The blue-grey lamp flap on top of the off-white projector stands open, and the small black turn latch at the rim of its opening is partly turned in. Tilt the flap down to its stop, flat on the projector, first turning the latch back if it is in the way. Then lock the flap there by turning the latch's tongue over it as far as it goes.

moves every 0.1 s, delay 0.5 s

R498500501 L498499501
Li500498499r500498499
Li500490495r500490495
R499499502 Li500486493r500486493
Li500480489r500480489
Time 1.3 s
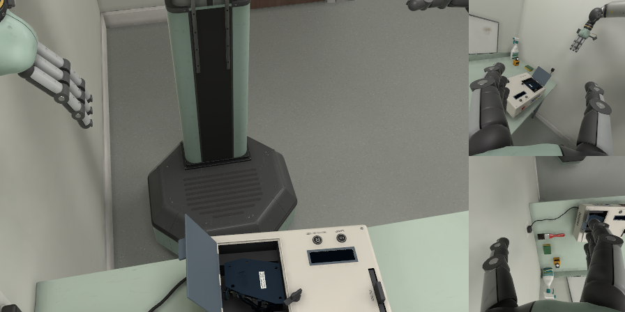C550 R433615363500600500598500518126t500425645i523574647m500574647r477574647e453537438 L582620408422507438439470573126t500576645i523426647m500426647r477426647e618642521

L499499502i500485491r500485491
Li500487491r500487491
Li500491493r500491493
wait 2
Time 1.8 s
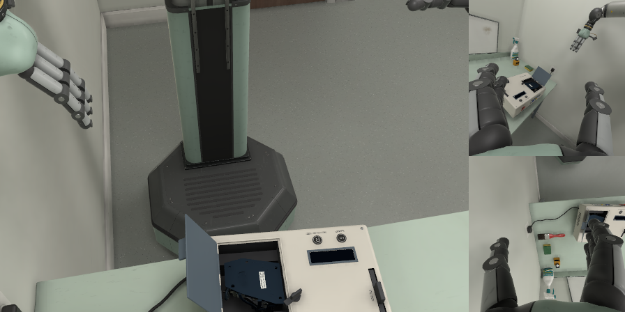C550 R433615363500600500598500518126t500425645i523574647m500574647r477574647e453537438 L582620408422507438439470573126t500576645i523415641m500426647r477415641e618642521

R499503501 L499501501
R499509501e498511498 L499508501e501508498
R498517501e497519498 L498517501e501518498
R498523501e499524498 L498523501e500522499
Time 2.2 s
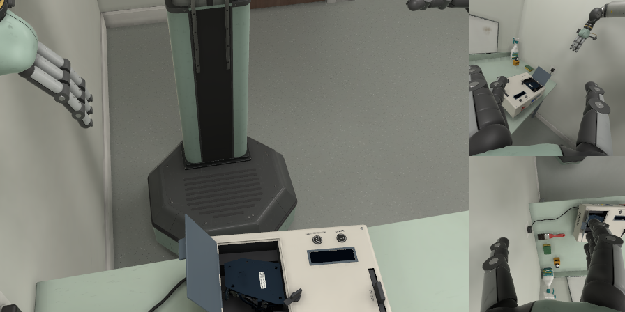C550 R433615363500600500598500518126t500425645i523574647m500574647r477574647e453537438 L582620408422507438439470573126t500576645i523399631m500426647r477399631e618642521

R499524501e501524497 L499523501e500521499
R499523501e500523498 L499522501e500520499
R498520502e498521498 L498520501e500520498
R498517502e497520499 L498516501e501519498
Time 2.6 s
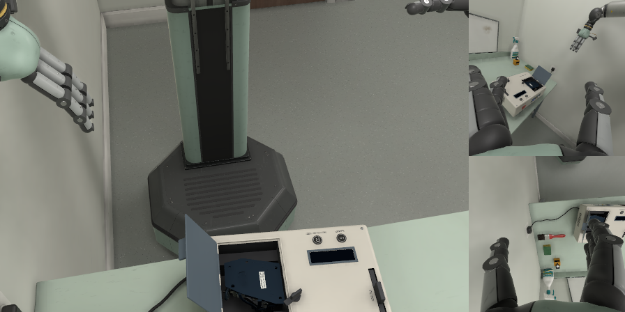C550 R433618363500600500598500518126t500425645i523574647m500574647r477574647e453538437 L582623408422507438439470573126t500576645i523398630m500426647r477398630e618644521

R499511501e495517499 L498510501e502515497
R499503501 Le502507497
hold
L499498502
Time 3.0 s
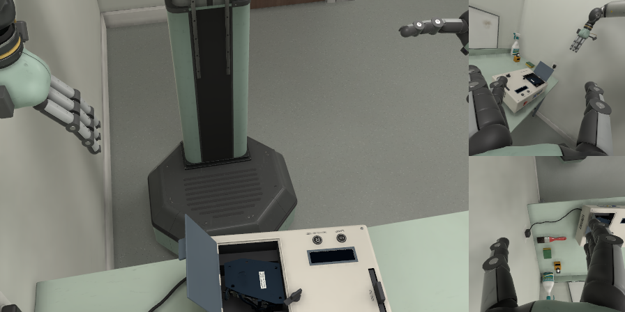C550 R433629363500600500598500518126t500425645i523574647m500574647r477574647e454548437 L582633408422507438439470573126t500576645i523398630m500426647r477398630e618654521

hold
hold
L493502494501500496500t500497500m500503500
L487503487501499492500t500494500m500507500
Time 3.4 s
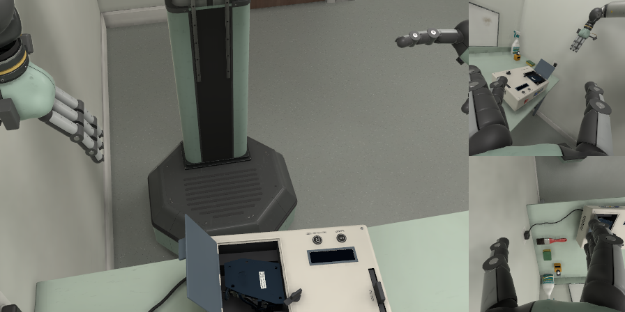C550 R433632363500600500598500518126t500425645i523574647m500574647r477574647e453554438 L582637408422507438439470573126t500576645i523398630m500426647r477398630e619660521

L482504480501499489500t500491500m500509500
L478507475502499487500t500490500m500510500
L474509471503499485500t500490500m500510500
L471511468503499484500t500492500m500511500
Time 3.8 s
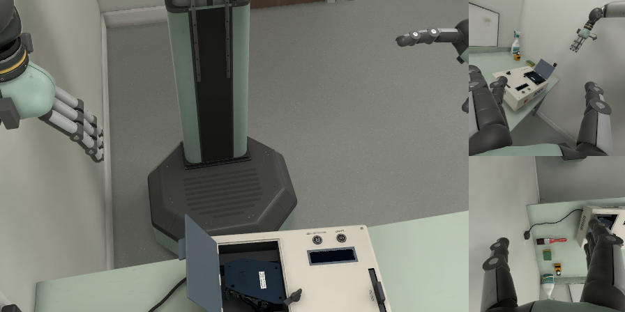C550 R433633363500600500598500518126t500425645i523574647m500574647r477574647e453554438 L582637408422508438439470573126t500575645i523398630m500426647r477398630e619660521

L470512466503500484500t500493500m500511500
L469513465503500483500t500494500m500511500
L469514464504500483500t500494499m500511500
L468515465504501484500t500493499m500511500
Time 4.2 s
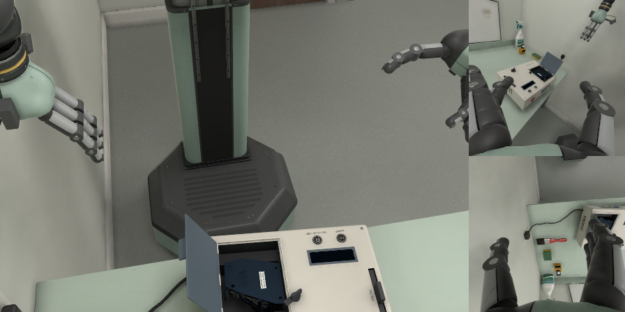C550 R433633363500600500598500518126t500425645i523574647m500574647r477574647e453554438 L573641398425523437433479572110t500565645i523398630m500438647r477398630e621655513

L468516465504502484500t500492499m500511500
L469517466503502485500t500491500m500512500
L469518467503501485500t500491500m500512500
L470520468504501485500t500491500m500512500e470480456
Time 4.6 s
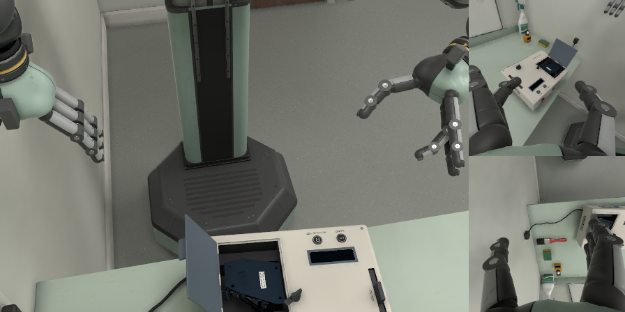C550 R433633363500600500598500518126t500425645i523574647m500574647r477574647e453554438 L561647382433543439430493571089t500557646i523398630m500451647r477398630e620649494

L471522467504502486500t500491500m500512500e469475458
L472524468504503486500t500491500m500507500
L473526470505503487500t500490500m500506500
L475528472505502487500t500489500m500504500
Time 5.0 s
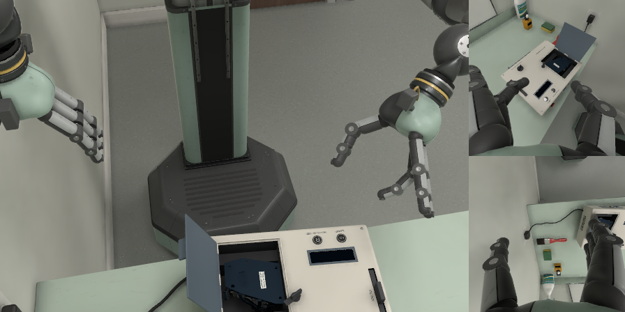C550 R433633363500600500598500518126t500425645i523574647m500574647r477574647e453554438 L548656366443560444432504573067t500549645i523398630m500464647r477398630e610643472

L479530477504502488500t500488500
L482529482503502490500t500488500
L488525488503502492500t500496499m500507498
L493518494502501495500t500489497i500502501m500519493r500502501
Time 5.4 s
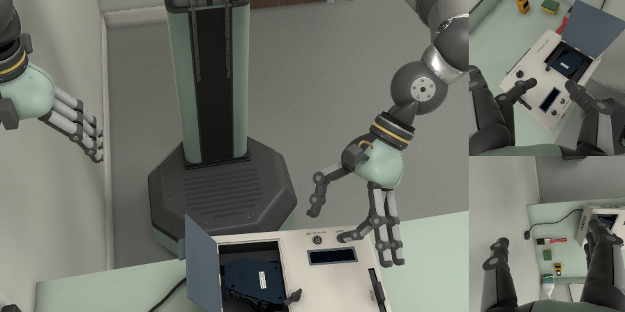C550 R433633363500600500598500518126t500425645i523574647m500574647r477574647e453554438 L536667352456575451437513577045t500539645i523398630m500476647r477398630e597634454

L497511498501500497500t500497500i500499499m500499500r500499499
L499505500500500498500t500497499m500499500
L500501501t500500501i500497497m500490503r500497497
L499500502i500496497r500496497
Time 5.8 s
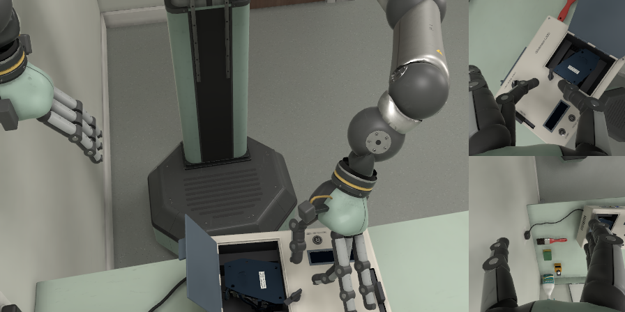C550 R433633363500600500598500518126t500425645i523574647m500574647r477574647e453554438 L527680342467585458443518580029t500526645i523398630m500480647r477398630e578628441

hold
hold
Li500499499r500499499
hold
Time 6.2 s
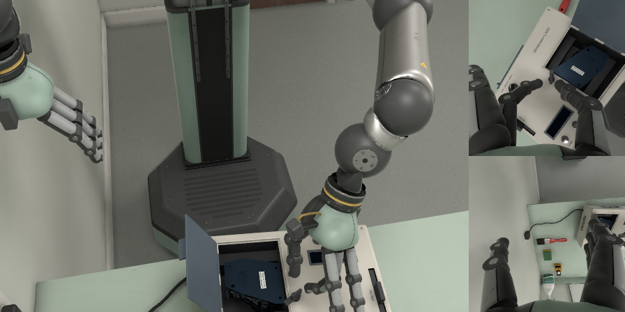C550 R433633363500600500598500518126t500425645i523574647m500574647r477574647e453554438 L526685340471587459444519581019t500522644i523400632m500485645r477400632e571626439

L500498503
L500498504
hold
hold
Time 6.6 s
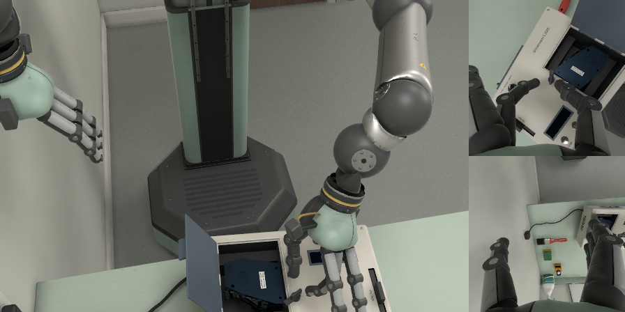C550 R433633363500600500598500518126t500425645i523574647m500574647r477574647e453554438 L526685340471587459444519581024t500522645i523397629m500481646r477397629e571626439

hold
L498507501500501500500
L495515500t500499500m500501500
L495516500500501500500t500495500m500504500
L497512501
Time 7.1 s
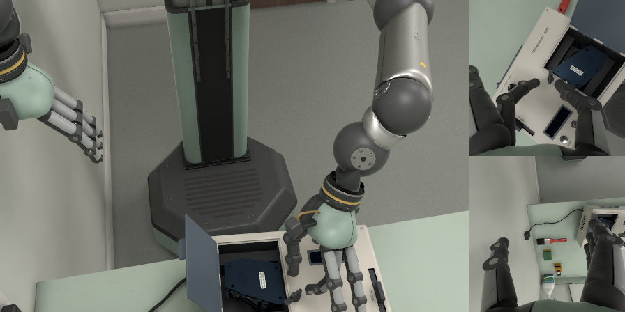C550 R433633363500600500598500518126t500425645i523574647m500574647r477574647e453554438 L526685341471587459444519581024t500522645i523397629m500481646r477397629e572627439

L499509502t500495500m500504500
L500507502t500495500m500504500
L500505502t500495500m500504500
L500505502t500495500m500504500
Lt500495500m500504500
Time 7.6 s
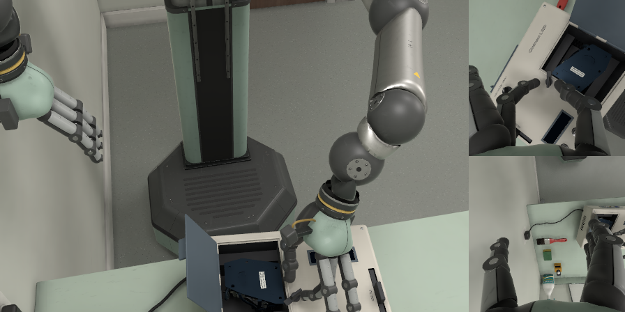C550 R433633363500600500598500518126t500425645i523574647m500574647r477574647e453554438 L525690340471587460445519581022t500521645i523397629m500482646r477397629e570629439

Lt500495500m500504500
Lt500495500m500505500
Lt500495500m500499500
L500499502500499500500t500495498i500501501m500510496r500501501
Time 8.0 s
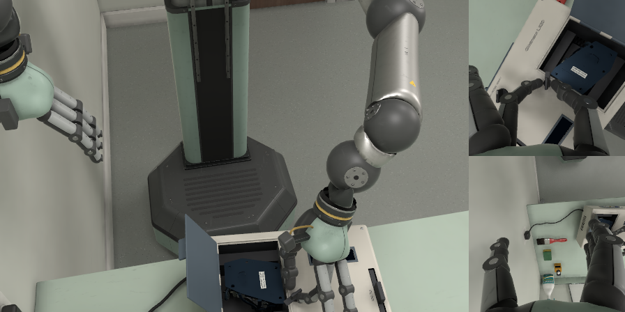C550 R433633363500600500598500518126t500425645i523574647m500574647r477574647e453554438 L524694340471587460445519582011t500515645i523397629m500486646r477397629e569631439

L500500502498493502500t500484491i500505504m500526485r500505504
L500500502496487504500t500475484i500506505m500540473r500506505
L500499503496481504500t500473482i500506505m500541470r500506505
L500499503497477503500i500506505m500541470r500506505e507515508
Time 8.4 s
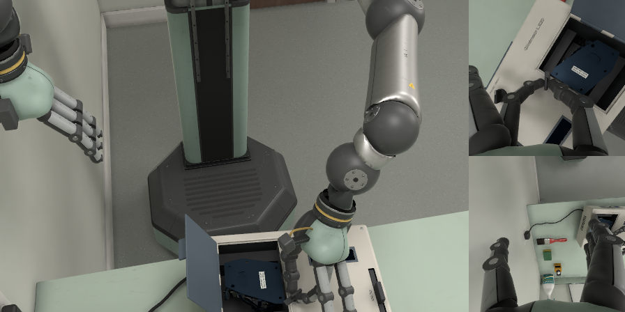C550 R433633363500600500598500518126t500425645i523574647m500574647r477574647e453554438 L524694340471587460445519582003t500510645i523397629m500489647r477397629e569631439

L499499503498476502500i500506505r500506505
L499499502498476501500i500507505r500507505
L498499502499475500500t500475484i500506504r500506504e481516500
R500499502 L498499502500475499500e472519499
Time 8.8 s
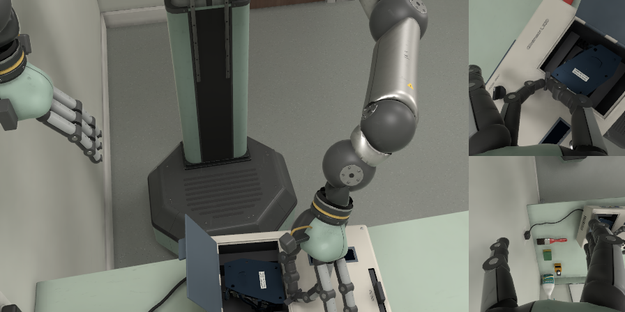C550 R432633363500600500598500518126t500425645i523574647m500574647r477574647e453554438 L524695340472585455437520575000t500507644i523401632m500491646r477401632e573635441

L498499501500476500500i500504502r500504502e470518499
L498499501499475500500i500504502r500504502e471516500
L498499501499475502500i500504502r500504502e473515502
L499499501500477504500i500505502r500505502e475512502
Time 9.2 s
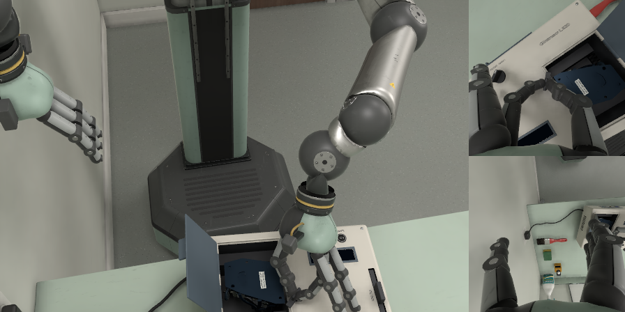C550 R433633363500600500598500518126t500425645i523574647m500574647r477574647e453554438 L524695340487582445414519548000t500507644i523408638m500491646r477408638e574641444

L499498501500479504500
L499499501499482502500t500480488m500533479e483503500
R501499502 L499498502t500493497i500498499m500512495r500498499
Lt500501500i500497499m500500501r500497499
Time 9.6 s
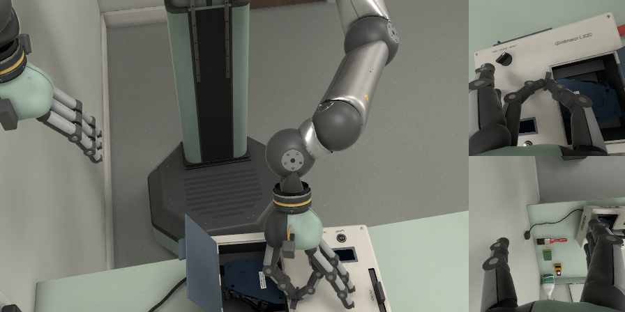C550 R432633363500600500598500518126t500425645i523574647m500574647r477574647e453554438 L523695340509582444402519512000t500507644i523414641m500491646r477414641e562649444

Li500497499m500499500r500497499
Lt500500499
L500499501t500500499m500500499
Lt500502499m500498499
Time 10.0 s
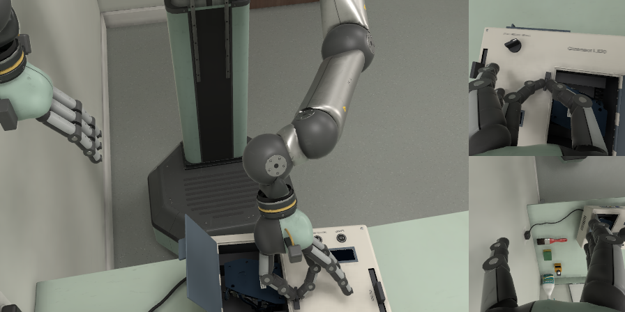C550 R432633363500600500598500518126t500425645i523574647m500574647r477574647e453554438 L523695340522583449403514480000t500507644i523419643m500491646r477419643e553653445

Lt500507500i500494496m500496499r500494496
Lt500508501i500488492m500495500r500488492
Lt500506501i500487491m500497500r500487491
Li500489492r500489492
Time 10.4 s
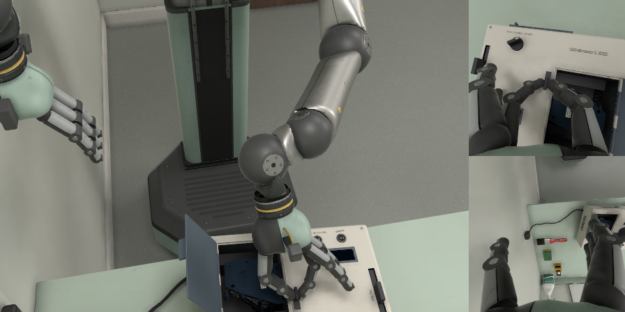C550 R433633363500600500598500518126t500425645i523574647m500574647r477574647e453554438 L523694340523583449403514479003t500509644i523416642m500488647r477416642e552654445

Li500492494r500492494
Le500492496
L500496502t500504501m500497501
L500485502t500508501i500499499m500494501r500499499
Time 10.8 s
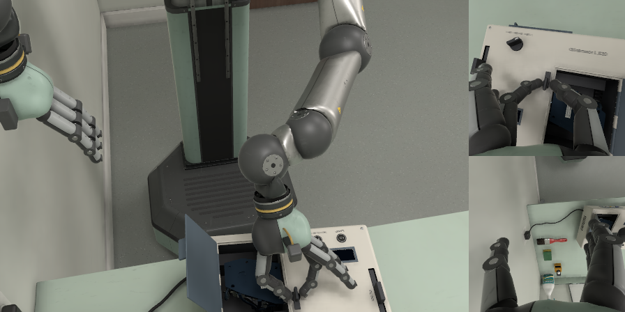C550 R433633363500600500598500518126t500425645i523574647m500574647r477574647e453554438 L523694340523583449403514479013t500515644i523408637m500485646r477408637e552654445

L499474502500501500500t500511500m500490500e493498498
L496463502500503502500t500512500m500489500e490500499
L493458504500505504500
L486456505499508506500i500498498r500498498
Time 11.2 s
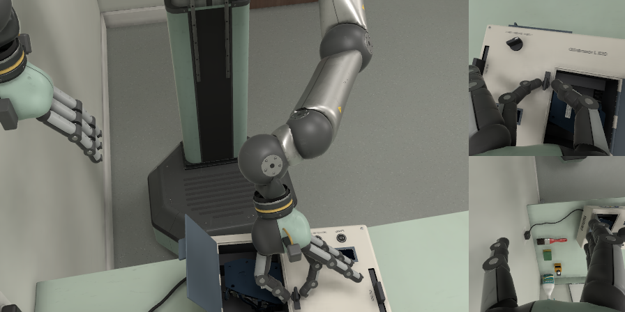C550 R433633363500600500598500518126t500425645i523574647m500574647r477574647e453554438 L523694340523583449403514479015t500517644i523398630m500484646r477398630e552653445

L478461506499509507500
L468471508500509507500
L460480509500508507500
L456489510500508507500
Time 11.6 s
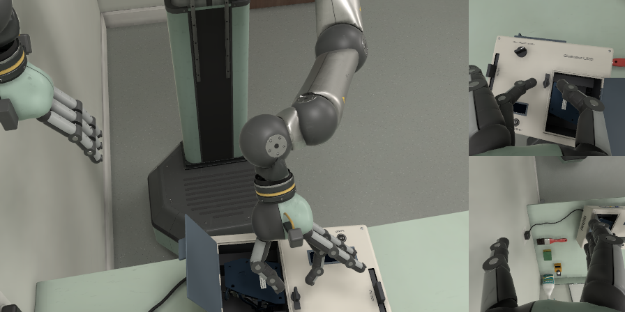C550 R433633363500600500598500518126t500425645i523574647m500574647r477574647e453554438 L522682341519583449402512482036t500527645i523399631m500474647r477399631e550653444

L455495510499507506500
L456499510499506505500e486497500
L460500510500505504500
L469501508500504503500
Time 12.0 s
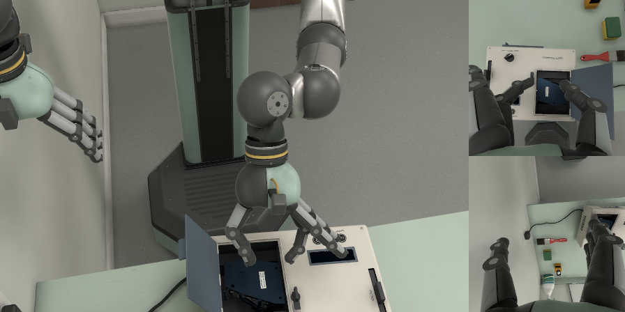C550 R433633363500600500598500518126t500425645i523574647m500574647r477574647e453554438 L510667343503584446400501495042t500531645i523399631m500471647r477399631e541653444

L478501506500503502500e496495499
L488500504e500493497
L495499503e501495497
L500500502500500501500e502497497
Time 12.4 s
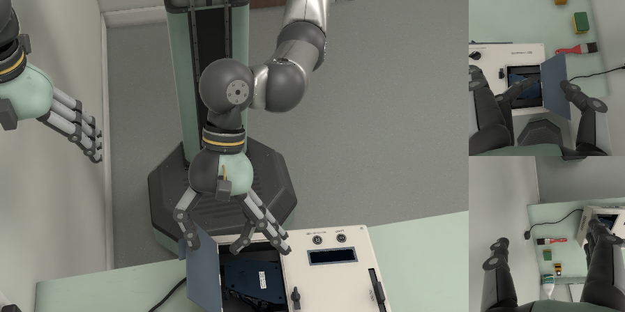C550 R432633363500600500598500518126t500425645i523574647m500574647r477574647e453554438 L490666347491584446400492505042t500531645i523399631m500471647r477399631e531653446

hold
hold
hold
L501510502
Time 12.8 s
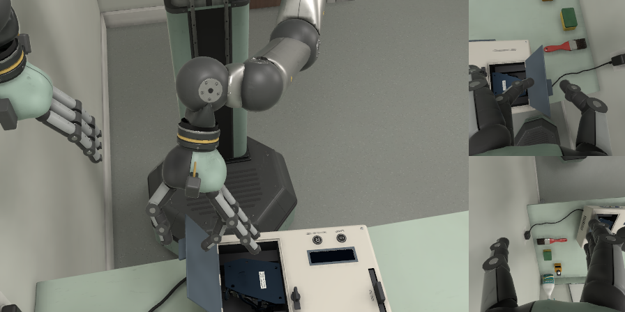C550 R432633363500600500598500518126t500425645i523574647m500574647r477574647e453554438 L481666348488584447401490508042t500531645i523399631m500471647r477399631e528651446

L502521503e509513506
L506526503e510518509
L508524503t500498500i500498498m500502500r500498498e510517508
L512511503499499500500m500504499e507514507
L516497503t500492498i500501500m500512497r500501500e502509506
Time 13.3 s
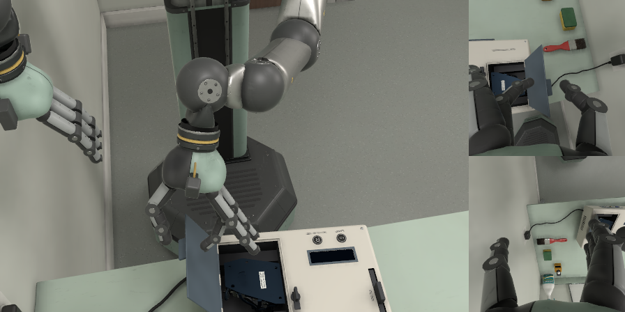C550 R432633363500600500598500518126t500425645i523574647m500574647r477574647e453554438 L481666348487584447401490508042t500531645i523399631m500471647r477399631e528651445

L517490504t500482495i500502502m500526491r500502502
L517491504t500479493i500505504m500529488r500505504
L518493503t500477492i500505504m500528487r500505504
L518497503t500486496i500508506m500517494r500508506
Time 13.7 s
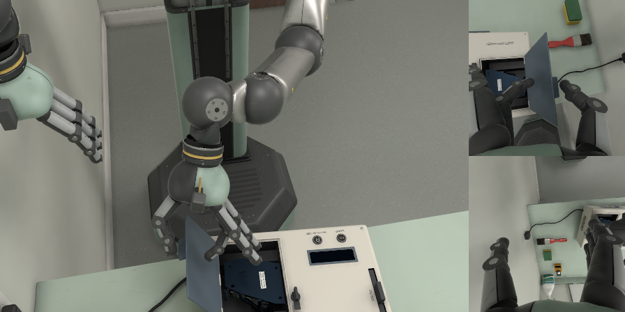C550 R432633363500600500598500518126t500425645i523574647m500574647r477574647e453554438 L483677349487584447401490508042t500531645i523399631m500471647r477399631e531658449

L518499504500500500500t500493499m500509498
L518501504m500512496
L518504504501500500500t500490497m500519491
L517506504t500491497m500517492
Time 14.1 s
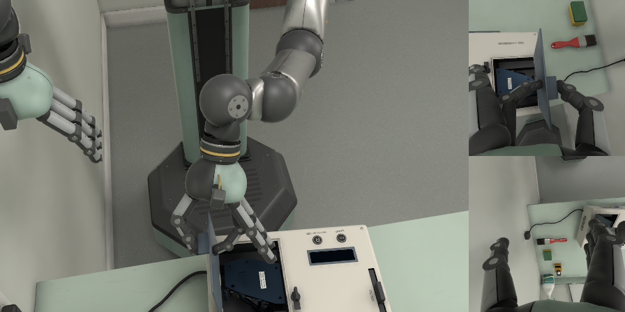C550 R432633363500600500598500518126t500425645i523574647m500574647r477574647e453554438 L490675350487583446401490507016t500520643i523403634m500487642r477403634e532661451

L515505503502501500500t500490497m500516493
L514503504t500490497m500516493
L513501504501500500500t500493498i500501500m500513494r500501500
L513500504t500498500m500509496
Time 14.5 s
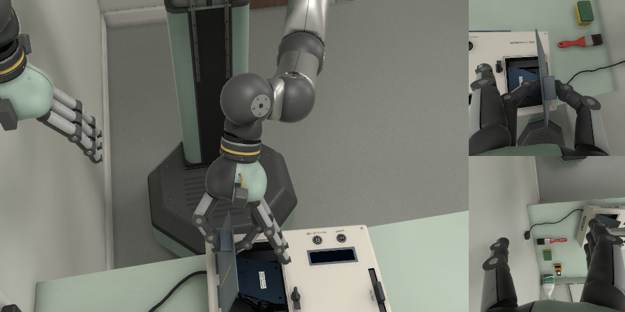C550 R432633363500600500598500518126t500425645i523574647m500574647r477574647e453554438 L497676351487584446401490507011t500517643i523410640m500488644r477410640e533664453

L514498504501500500500t500499500m500508496
L515497504t500499500i500501501m500505497r500501501
L514497503500500499500t500498499i500500501m500502499r500500501
L515499503500500499500m500499500
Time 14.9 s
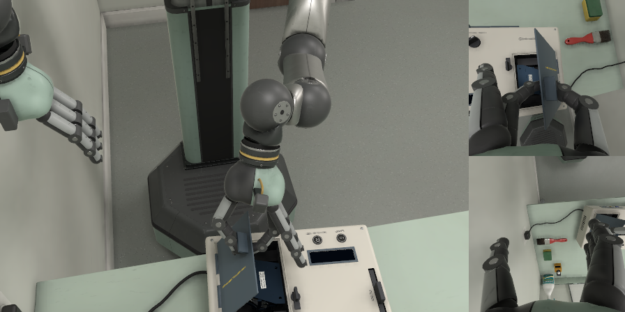C550 R433633363500600500598500518126t500425645i523574647m500574647r477574647e453554438 L504679351487585449401490508003t500512642i523411640m500492643r477411640e533666454

L516501503501500498500t500496497
L517504503501500498500t500494497
L516506502501500498500t500494497m500499500
L516509502502500498500t500494497m500497500
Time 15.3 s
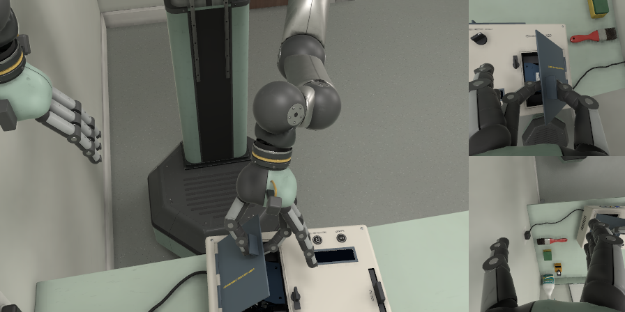C550 R432633363500600500598500518126t500425645i523574647m500574647r477574647e453554438 L509680352487586450401490507006t500516644i523412640m500492644r477412640e533667455

R501499502 L515511503502500498500t500495497m500496500
L513514502502500498500t500493496m500496500
L510514502502500497500t500491495m500498500e513498497
L508512502t500490495e512498497
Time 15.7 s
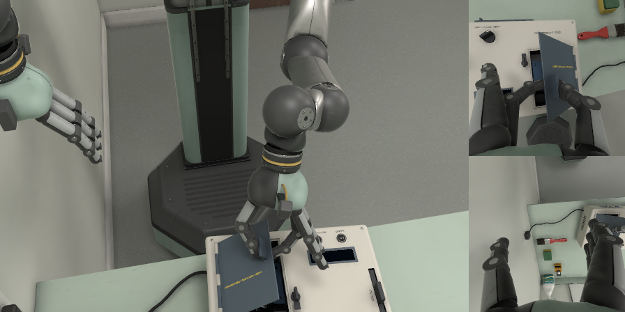C550 R432633363500600500598500518126t500425645i523574647m500574647r477574647e453554438 L514683352490587452401493507012t500521645i523414642m500491644r477414642e536668455

L507509502501500498500t500490495m500501500
L506507502t500489495
L505504502t500488495
L505502502
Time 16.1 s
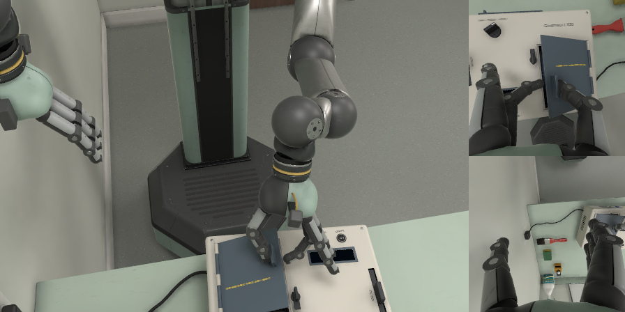C550 R432633363500600500598500518126t500425645i523574647m500574647r477574647e453554438 L519688353493589454400496508018t500522644i523415642m500487644r477415642e539669456

L505501502t500488495
L505501502501499499500t500487495
Lt500486495
L505500502t500486495
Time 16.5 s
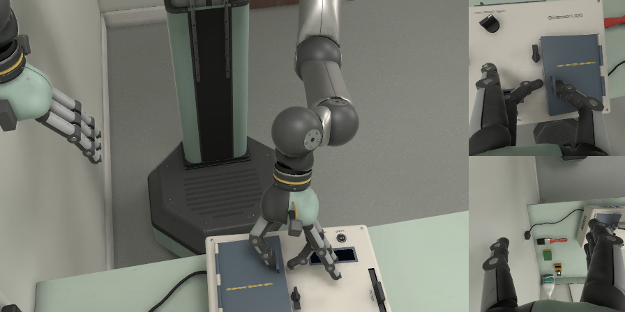C550 R432633363500600500598500518126t500425645i523574647m500574647r477574647e453554438 L520693353496589455400499508017t500521643i523415642m500487644r477415642e542669456

Lt500486495
L506501502t500486495
Lt500485494r500498498
L506501502r500497498
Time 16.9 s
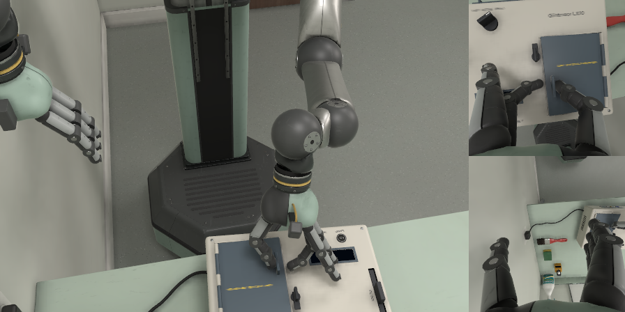C550 R432633363500600500598500518126t500425645i523574647m500574647r477574647e453554438 L520694353496590456400499508016t500521642i523415642m500487644r477415642e543669456

Lt500485494
L506502502t500487494i500497498m500497500r500495497
L504502501t500491496i500493495m500493501r500490492
L502501501t500494498i500486490m500492502r500485488
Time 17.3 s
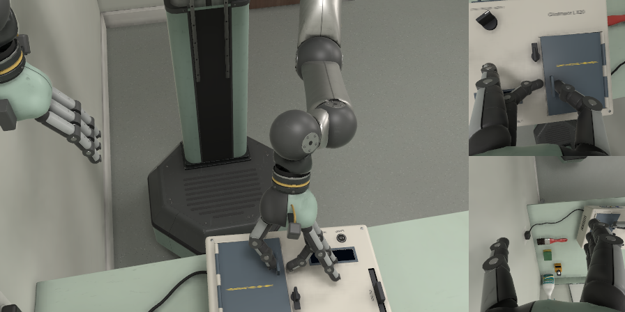C550 R432633363500600500598500518126t500425645i523574647m500574647r477574647e453554438 L520694353496590456400500508015t500519643i523415642m500487644r477414642e543669456

L501499501t500496499m500493502r500486488
L500498501t500498500r500492493
L500498501t500500501i500496497m500497501r500495496
R501499502 Lt500501501i500496497r500496496
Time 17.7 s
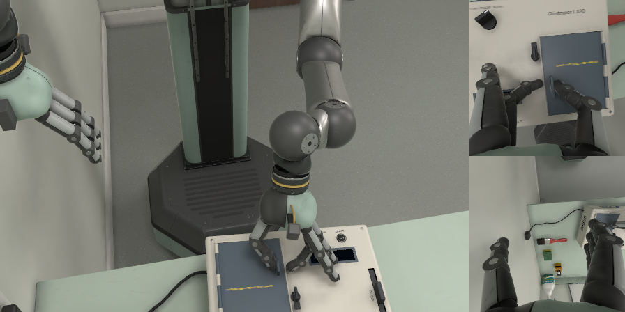C550 R432633363500600500598500518126t500425645i523574647m500574647r477574647e453554438 L520695353497590456400500508015t500518642i523414642m500486644r477412641e543669456

R501499502 Lt500503501i500496496
Lt500504501r500496496
L500498501t500506501i500496496r500498498
L501491499499499498500t500506501i500496496
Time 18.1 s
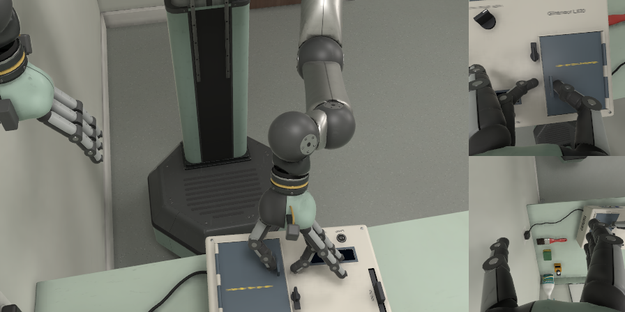C550 R433633363500600500598500518126t500425645i523574647m500574647r477574647e453554438 L519695353497590456400500507023t500518643i523402634m500478646r477403634e543669456

L502484495498497497500t500500501m500502500r500495495
L505484488496494495500t500498500i500496496m500504499r500494495
L508489483494492493500t500491498i500498498m500514496r500496497
L509497482494491493500t500499500i500496496m500502500r500495496
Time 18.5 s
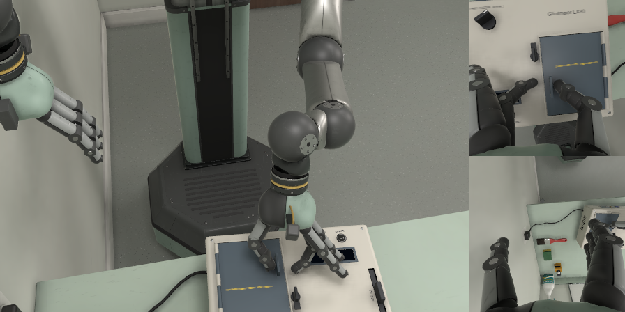C550 R433633363500600500598500518126t500425645i523574647m500574647r477574647e453554438 L519695353497590456400500507027t500521644i523402633m500477647r477403634e543669455

L508503485494493494500t500496499i500496497m500506499r500498498
R500499502 L506505490496496496500t500487496i500498498m500517493r500501501
L503506494498498498500t500499501i500495496m500500501r500498498
L501506497t500499502m500499503
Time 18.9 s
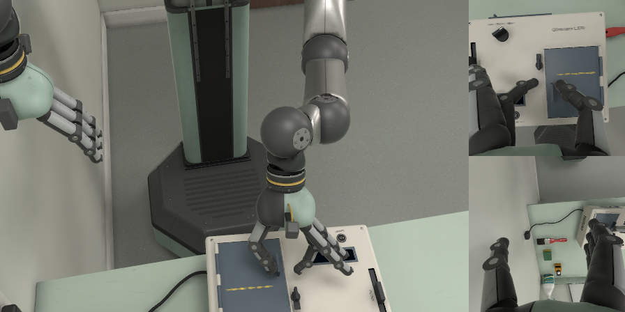C550 R433633363500600500598500518126t500425645i523574647m500574647r477574647e453554438 L521689348505588452400506501026t500523645i523402633m500479646r477401633e545666453

L501505499t500500502m500496504
L501504500m500502501
L501505501t500496500m500504500r500498498
Lt500496500m500504500
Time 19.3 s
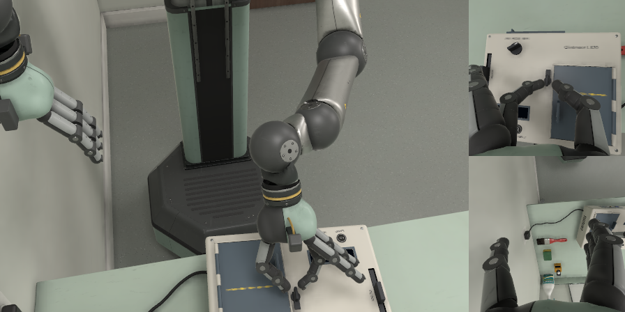C550 R433633363500600500598500518126t500425645i523574647m500574647r477574647e453554438 L524691342517583447401514491004t500515643i523401632m500493642r477400632e552660449

Lt500496500m500504500
Lt500496500m500499500
Lt500496501
L500499501500501500500t500492496i500502502m500515493r500498498
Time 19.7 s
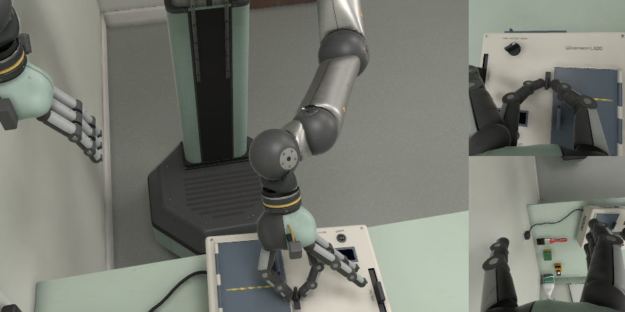C550 R433633363500600500598500518126t500425645i523574647m500574647r477574647e453554438 L524694341517583447401514491007t500515645i523397629m500490646r477400631e553660449

L501499501500507498500t500482490i500505504m500532481r500501501
L502499502500515496500t500477486i500506505m500539474r500504503
L502499502499521496500t500483490i500506505m500530481r500507505
L501499502499524498500t500489494i500506505m500521489r500507505e513499501
L502499502500526499500t500488494i500506505m500523488r500507505
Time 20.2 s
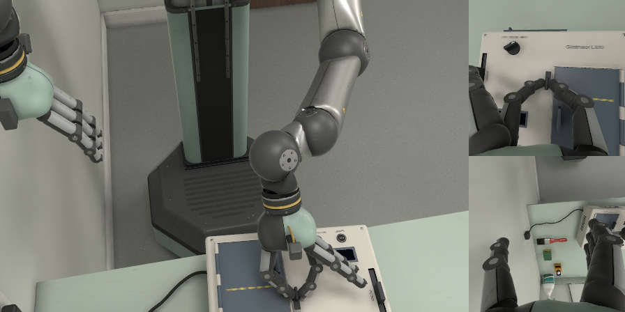C550 R433633363500600500598500518126t500425645i523574647m500574647r477574647e453554438 L524694341517583447401514491003t500511645i523397629m500490647r477400632e553660449

L502499502501526500500t500489495i500507505m500521490r500507504
L501499502501526500500m500521489r500507504
L501499501500527500500r500506503
L501499501502526499500i500502501r500506503
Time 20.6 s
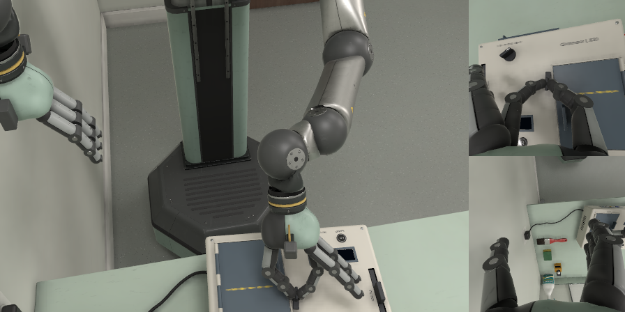C550 R433633363500600500598500518126t500425645i523574647m500574647r477574647e453554438 L524694341510582444402519510000t500509644i523403634m500493646r477405635e556661450

L501498501503525498500i500503501r500506503
L500498500505525495500i500503502r500505502
L499498500506524492500t500486493i500504502m500525486
L498498500506521491500t500489495i500505503m500521489r500502501
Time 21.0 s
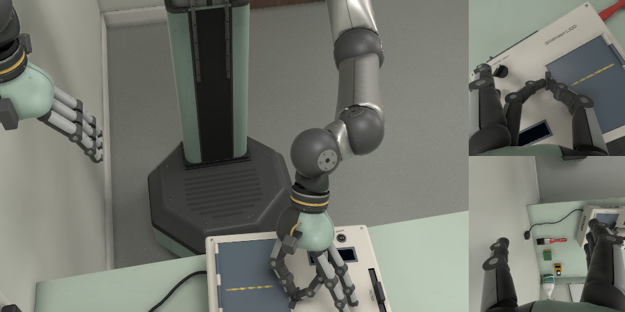C550 R433633363500600500598500518126t500425645i523574647m500574647r477574647e453554438 L525694340489582444414520547000t500509644i523410639m500492646r477414641e561659450

L498497500505519490500t500486493i500502501m500525486
L497496499504519488500t500483491i500502501m500529483e467442484
L496497499503519485500t500480489m500532479e468456490
L495498501503519483500t500475486m500533477e477482496
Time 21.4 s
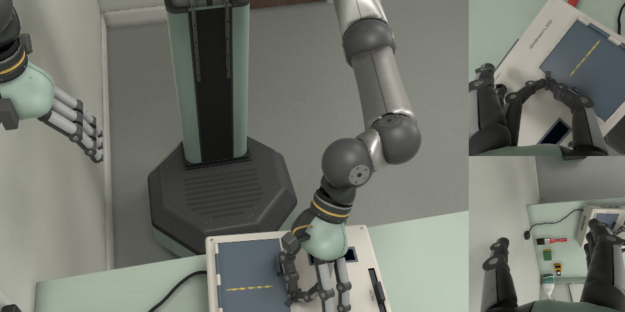C550 R433633363500600500598500518126t500425645i523574647m500574647r477574647e453554438 L525695340472586456440520577000t500509644i523414641m500492646r477420644e562648443

L495498501502520482500t500473483i500501500m500536473e481503500
L495499501501517483500t500472482i500501500m500538471e483514502
R500500501 L496499502499514484500t500474484i500502501m500537473e486519503
L496498502499509489500t500487494i500500501m500520490e491516503
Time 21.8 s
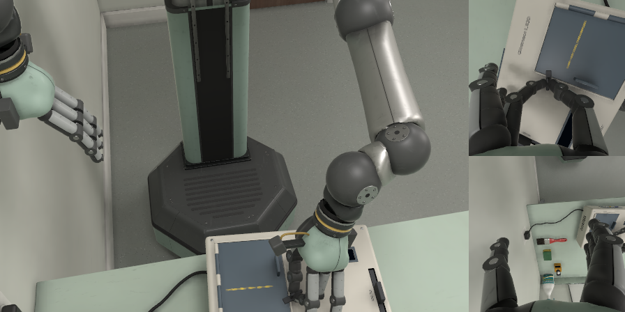C550 R433632363500600500598500518126t500425645i523574647m500574647r477574647e453554438 L525694339475593472469520593000t500511644i523417643m500494646r477422645e553625435

L497498501499502495500t500501500i500499500m500501500
Lm500499500
hold
L499499503t500499499m500499499
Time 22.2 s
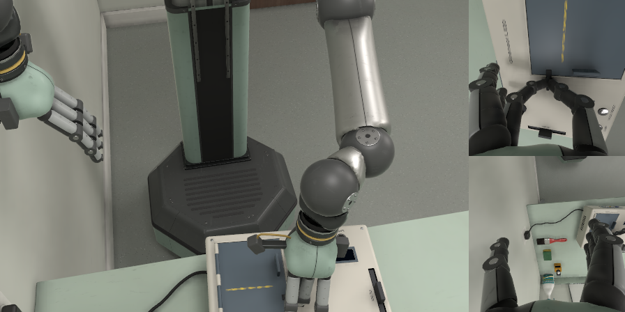C550 R433633363500600500598500518126t500425645i523574647m500574647r477574647e453554438 L525694339492598481502519598000t500510644i523419644m500494645r477422645e544622434

R500499502 Lt500500499m500499499
R500499502 Lt500504500i500497498m500494500r500497499
Lt500505500i500490494m500493501r500487493
L501499503t500505500i500485490r500484491
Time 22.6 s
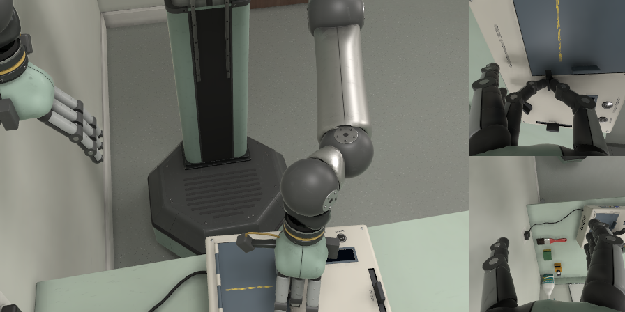C550 R433633363500600500598500518126t500425645i523574647m500574647r477574647e453554438 L524694339500598481512519597002t500513645i523419644m500493646r477422645e542627435

L501496503i500485490r500486492
L501488504t500505500i500490492m500494500r500488491
L501479506t500507500i500493494m500491500
L501470510t500510500m500489500r500493494
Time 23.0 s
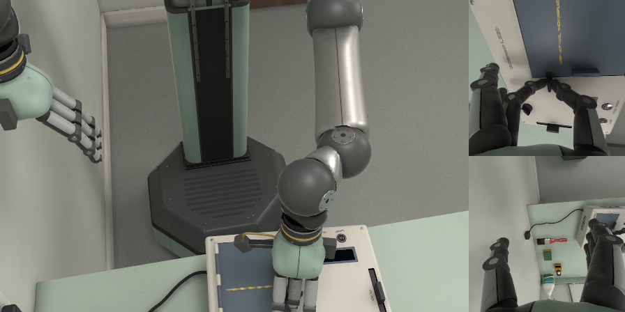C550 R432633363500600500598500518126t500425645i523574647m500574647r477574647e453554438 L523694339500598481512519597006t500515644i523418644m500491645r477421645e542627435

R501499502 L502464515t500512500m500488500r500493493
L502461522t500509500i500498499
L503464527t500505500r500497497
L503473525
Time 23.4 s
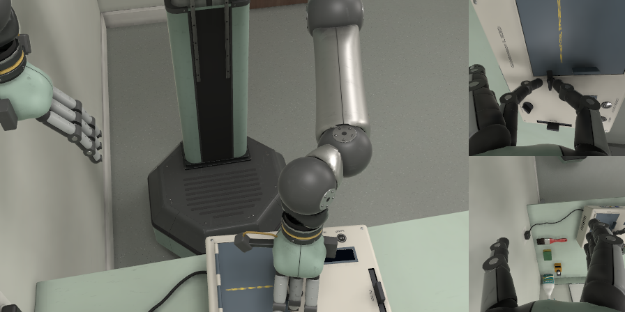C550 R432633363500600500598500518126t500425645i523574647m500574647r477574647e453554438 L523692339500598481511519597017t500520644i523402633m500485646r477404635e542627435

L502482519r500498498
L500490513
L500495508
hold
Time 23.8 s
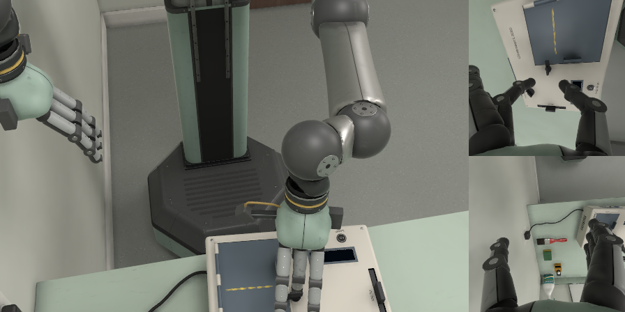C550 R433633363500600500598500518126t500425645i523574647m500574647r477574647e453554438 L524678344500598480511520597041t500531645i523398630m500472646r477400631e544627435

Lr500497498
hold
Lr500496496
hold
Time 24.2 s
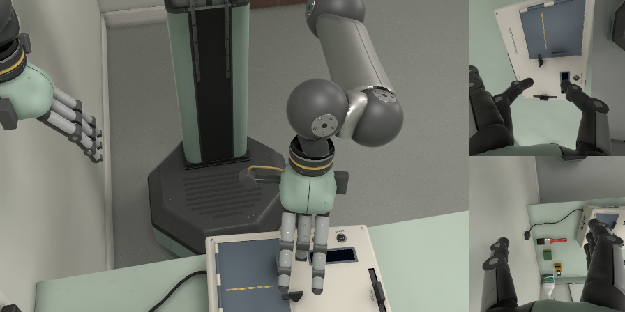C550 R432633363500600500598500518126t500425645i523574647m500574647r477574647e453554438 L525669351500598480509520598045t500532645i523397629m500470646r477401632e542625435

hold
hold
hold
hold
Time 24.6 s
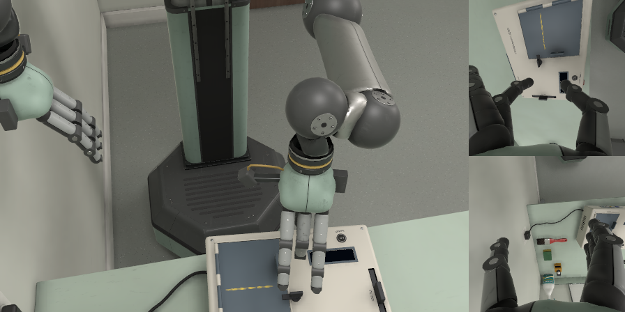C550 R433633363500600500598500518126t500425645i523574647m500574647r477574647e453554438 L525669351500598481510519598045t500532645i523397629m500470646r477400632e541625435

hold
hold
hold
hold
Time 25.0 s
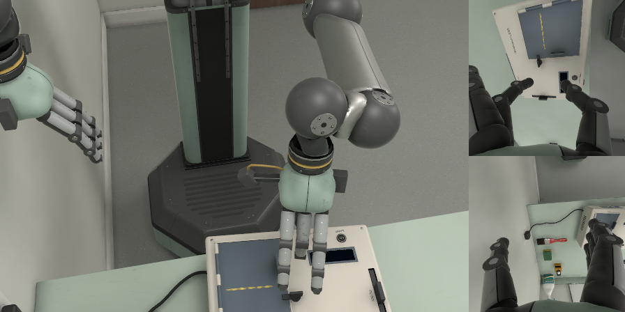C550 R432633363500600500598500518126t500425645i523574647m500574647r477574647e453554438 L525669351500598481510519598045t500532645i523397629m500470646r477398629e541625435

hold
hold
hold
hold
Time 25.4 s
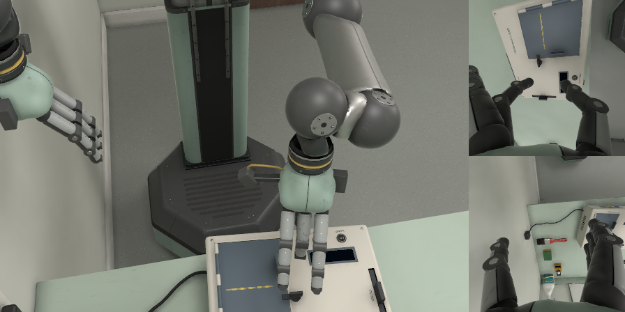C550 R433633363500600500598500518126t500425645i523574647m500574647r477574647e453554438 L525669351500598481510519598045t500532645i523397629m500470646r477397629e541625435

hold
hold
hold
hold
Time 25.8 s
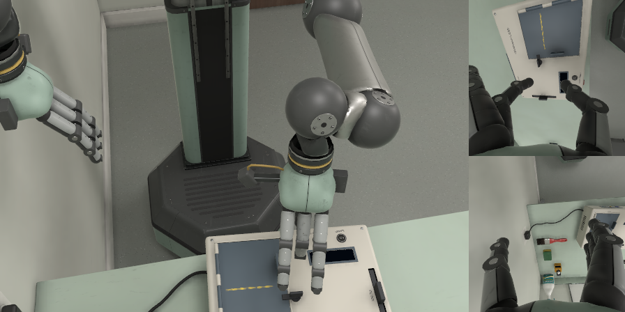C550 R432633363500600500598500518126t500425645i523574647m500574647r477574647e453554438 L525669351500598481510519598045t500532645i523397629m500470646r477397629e541625435

done
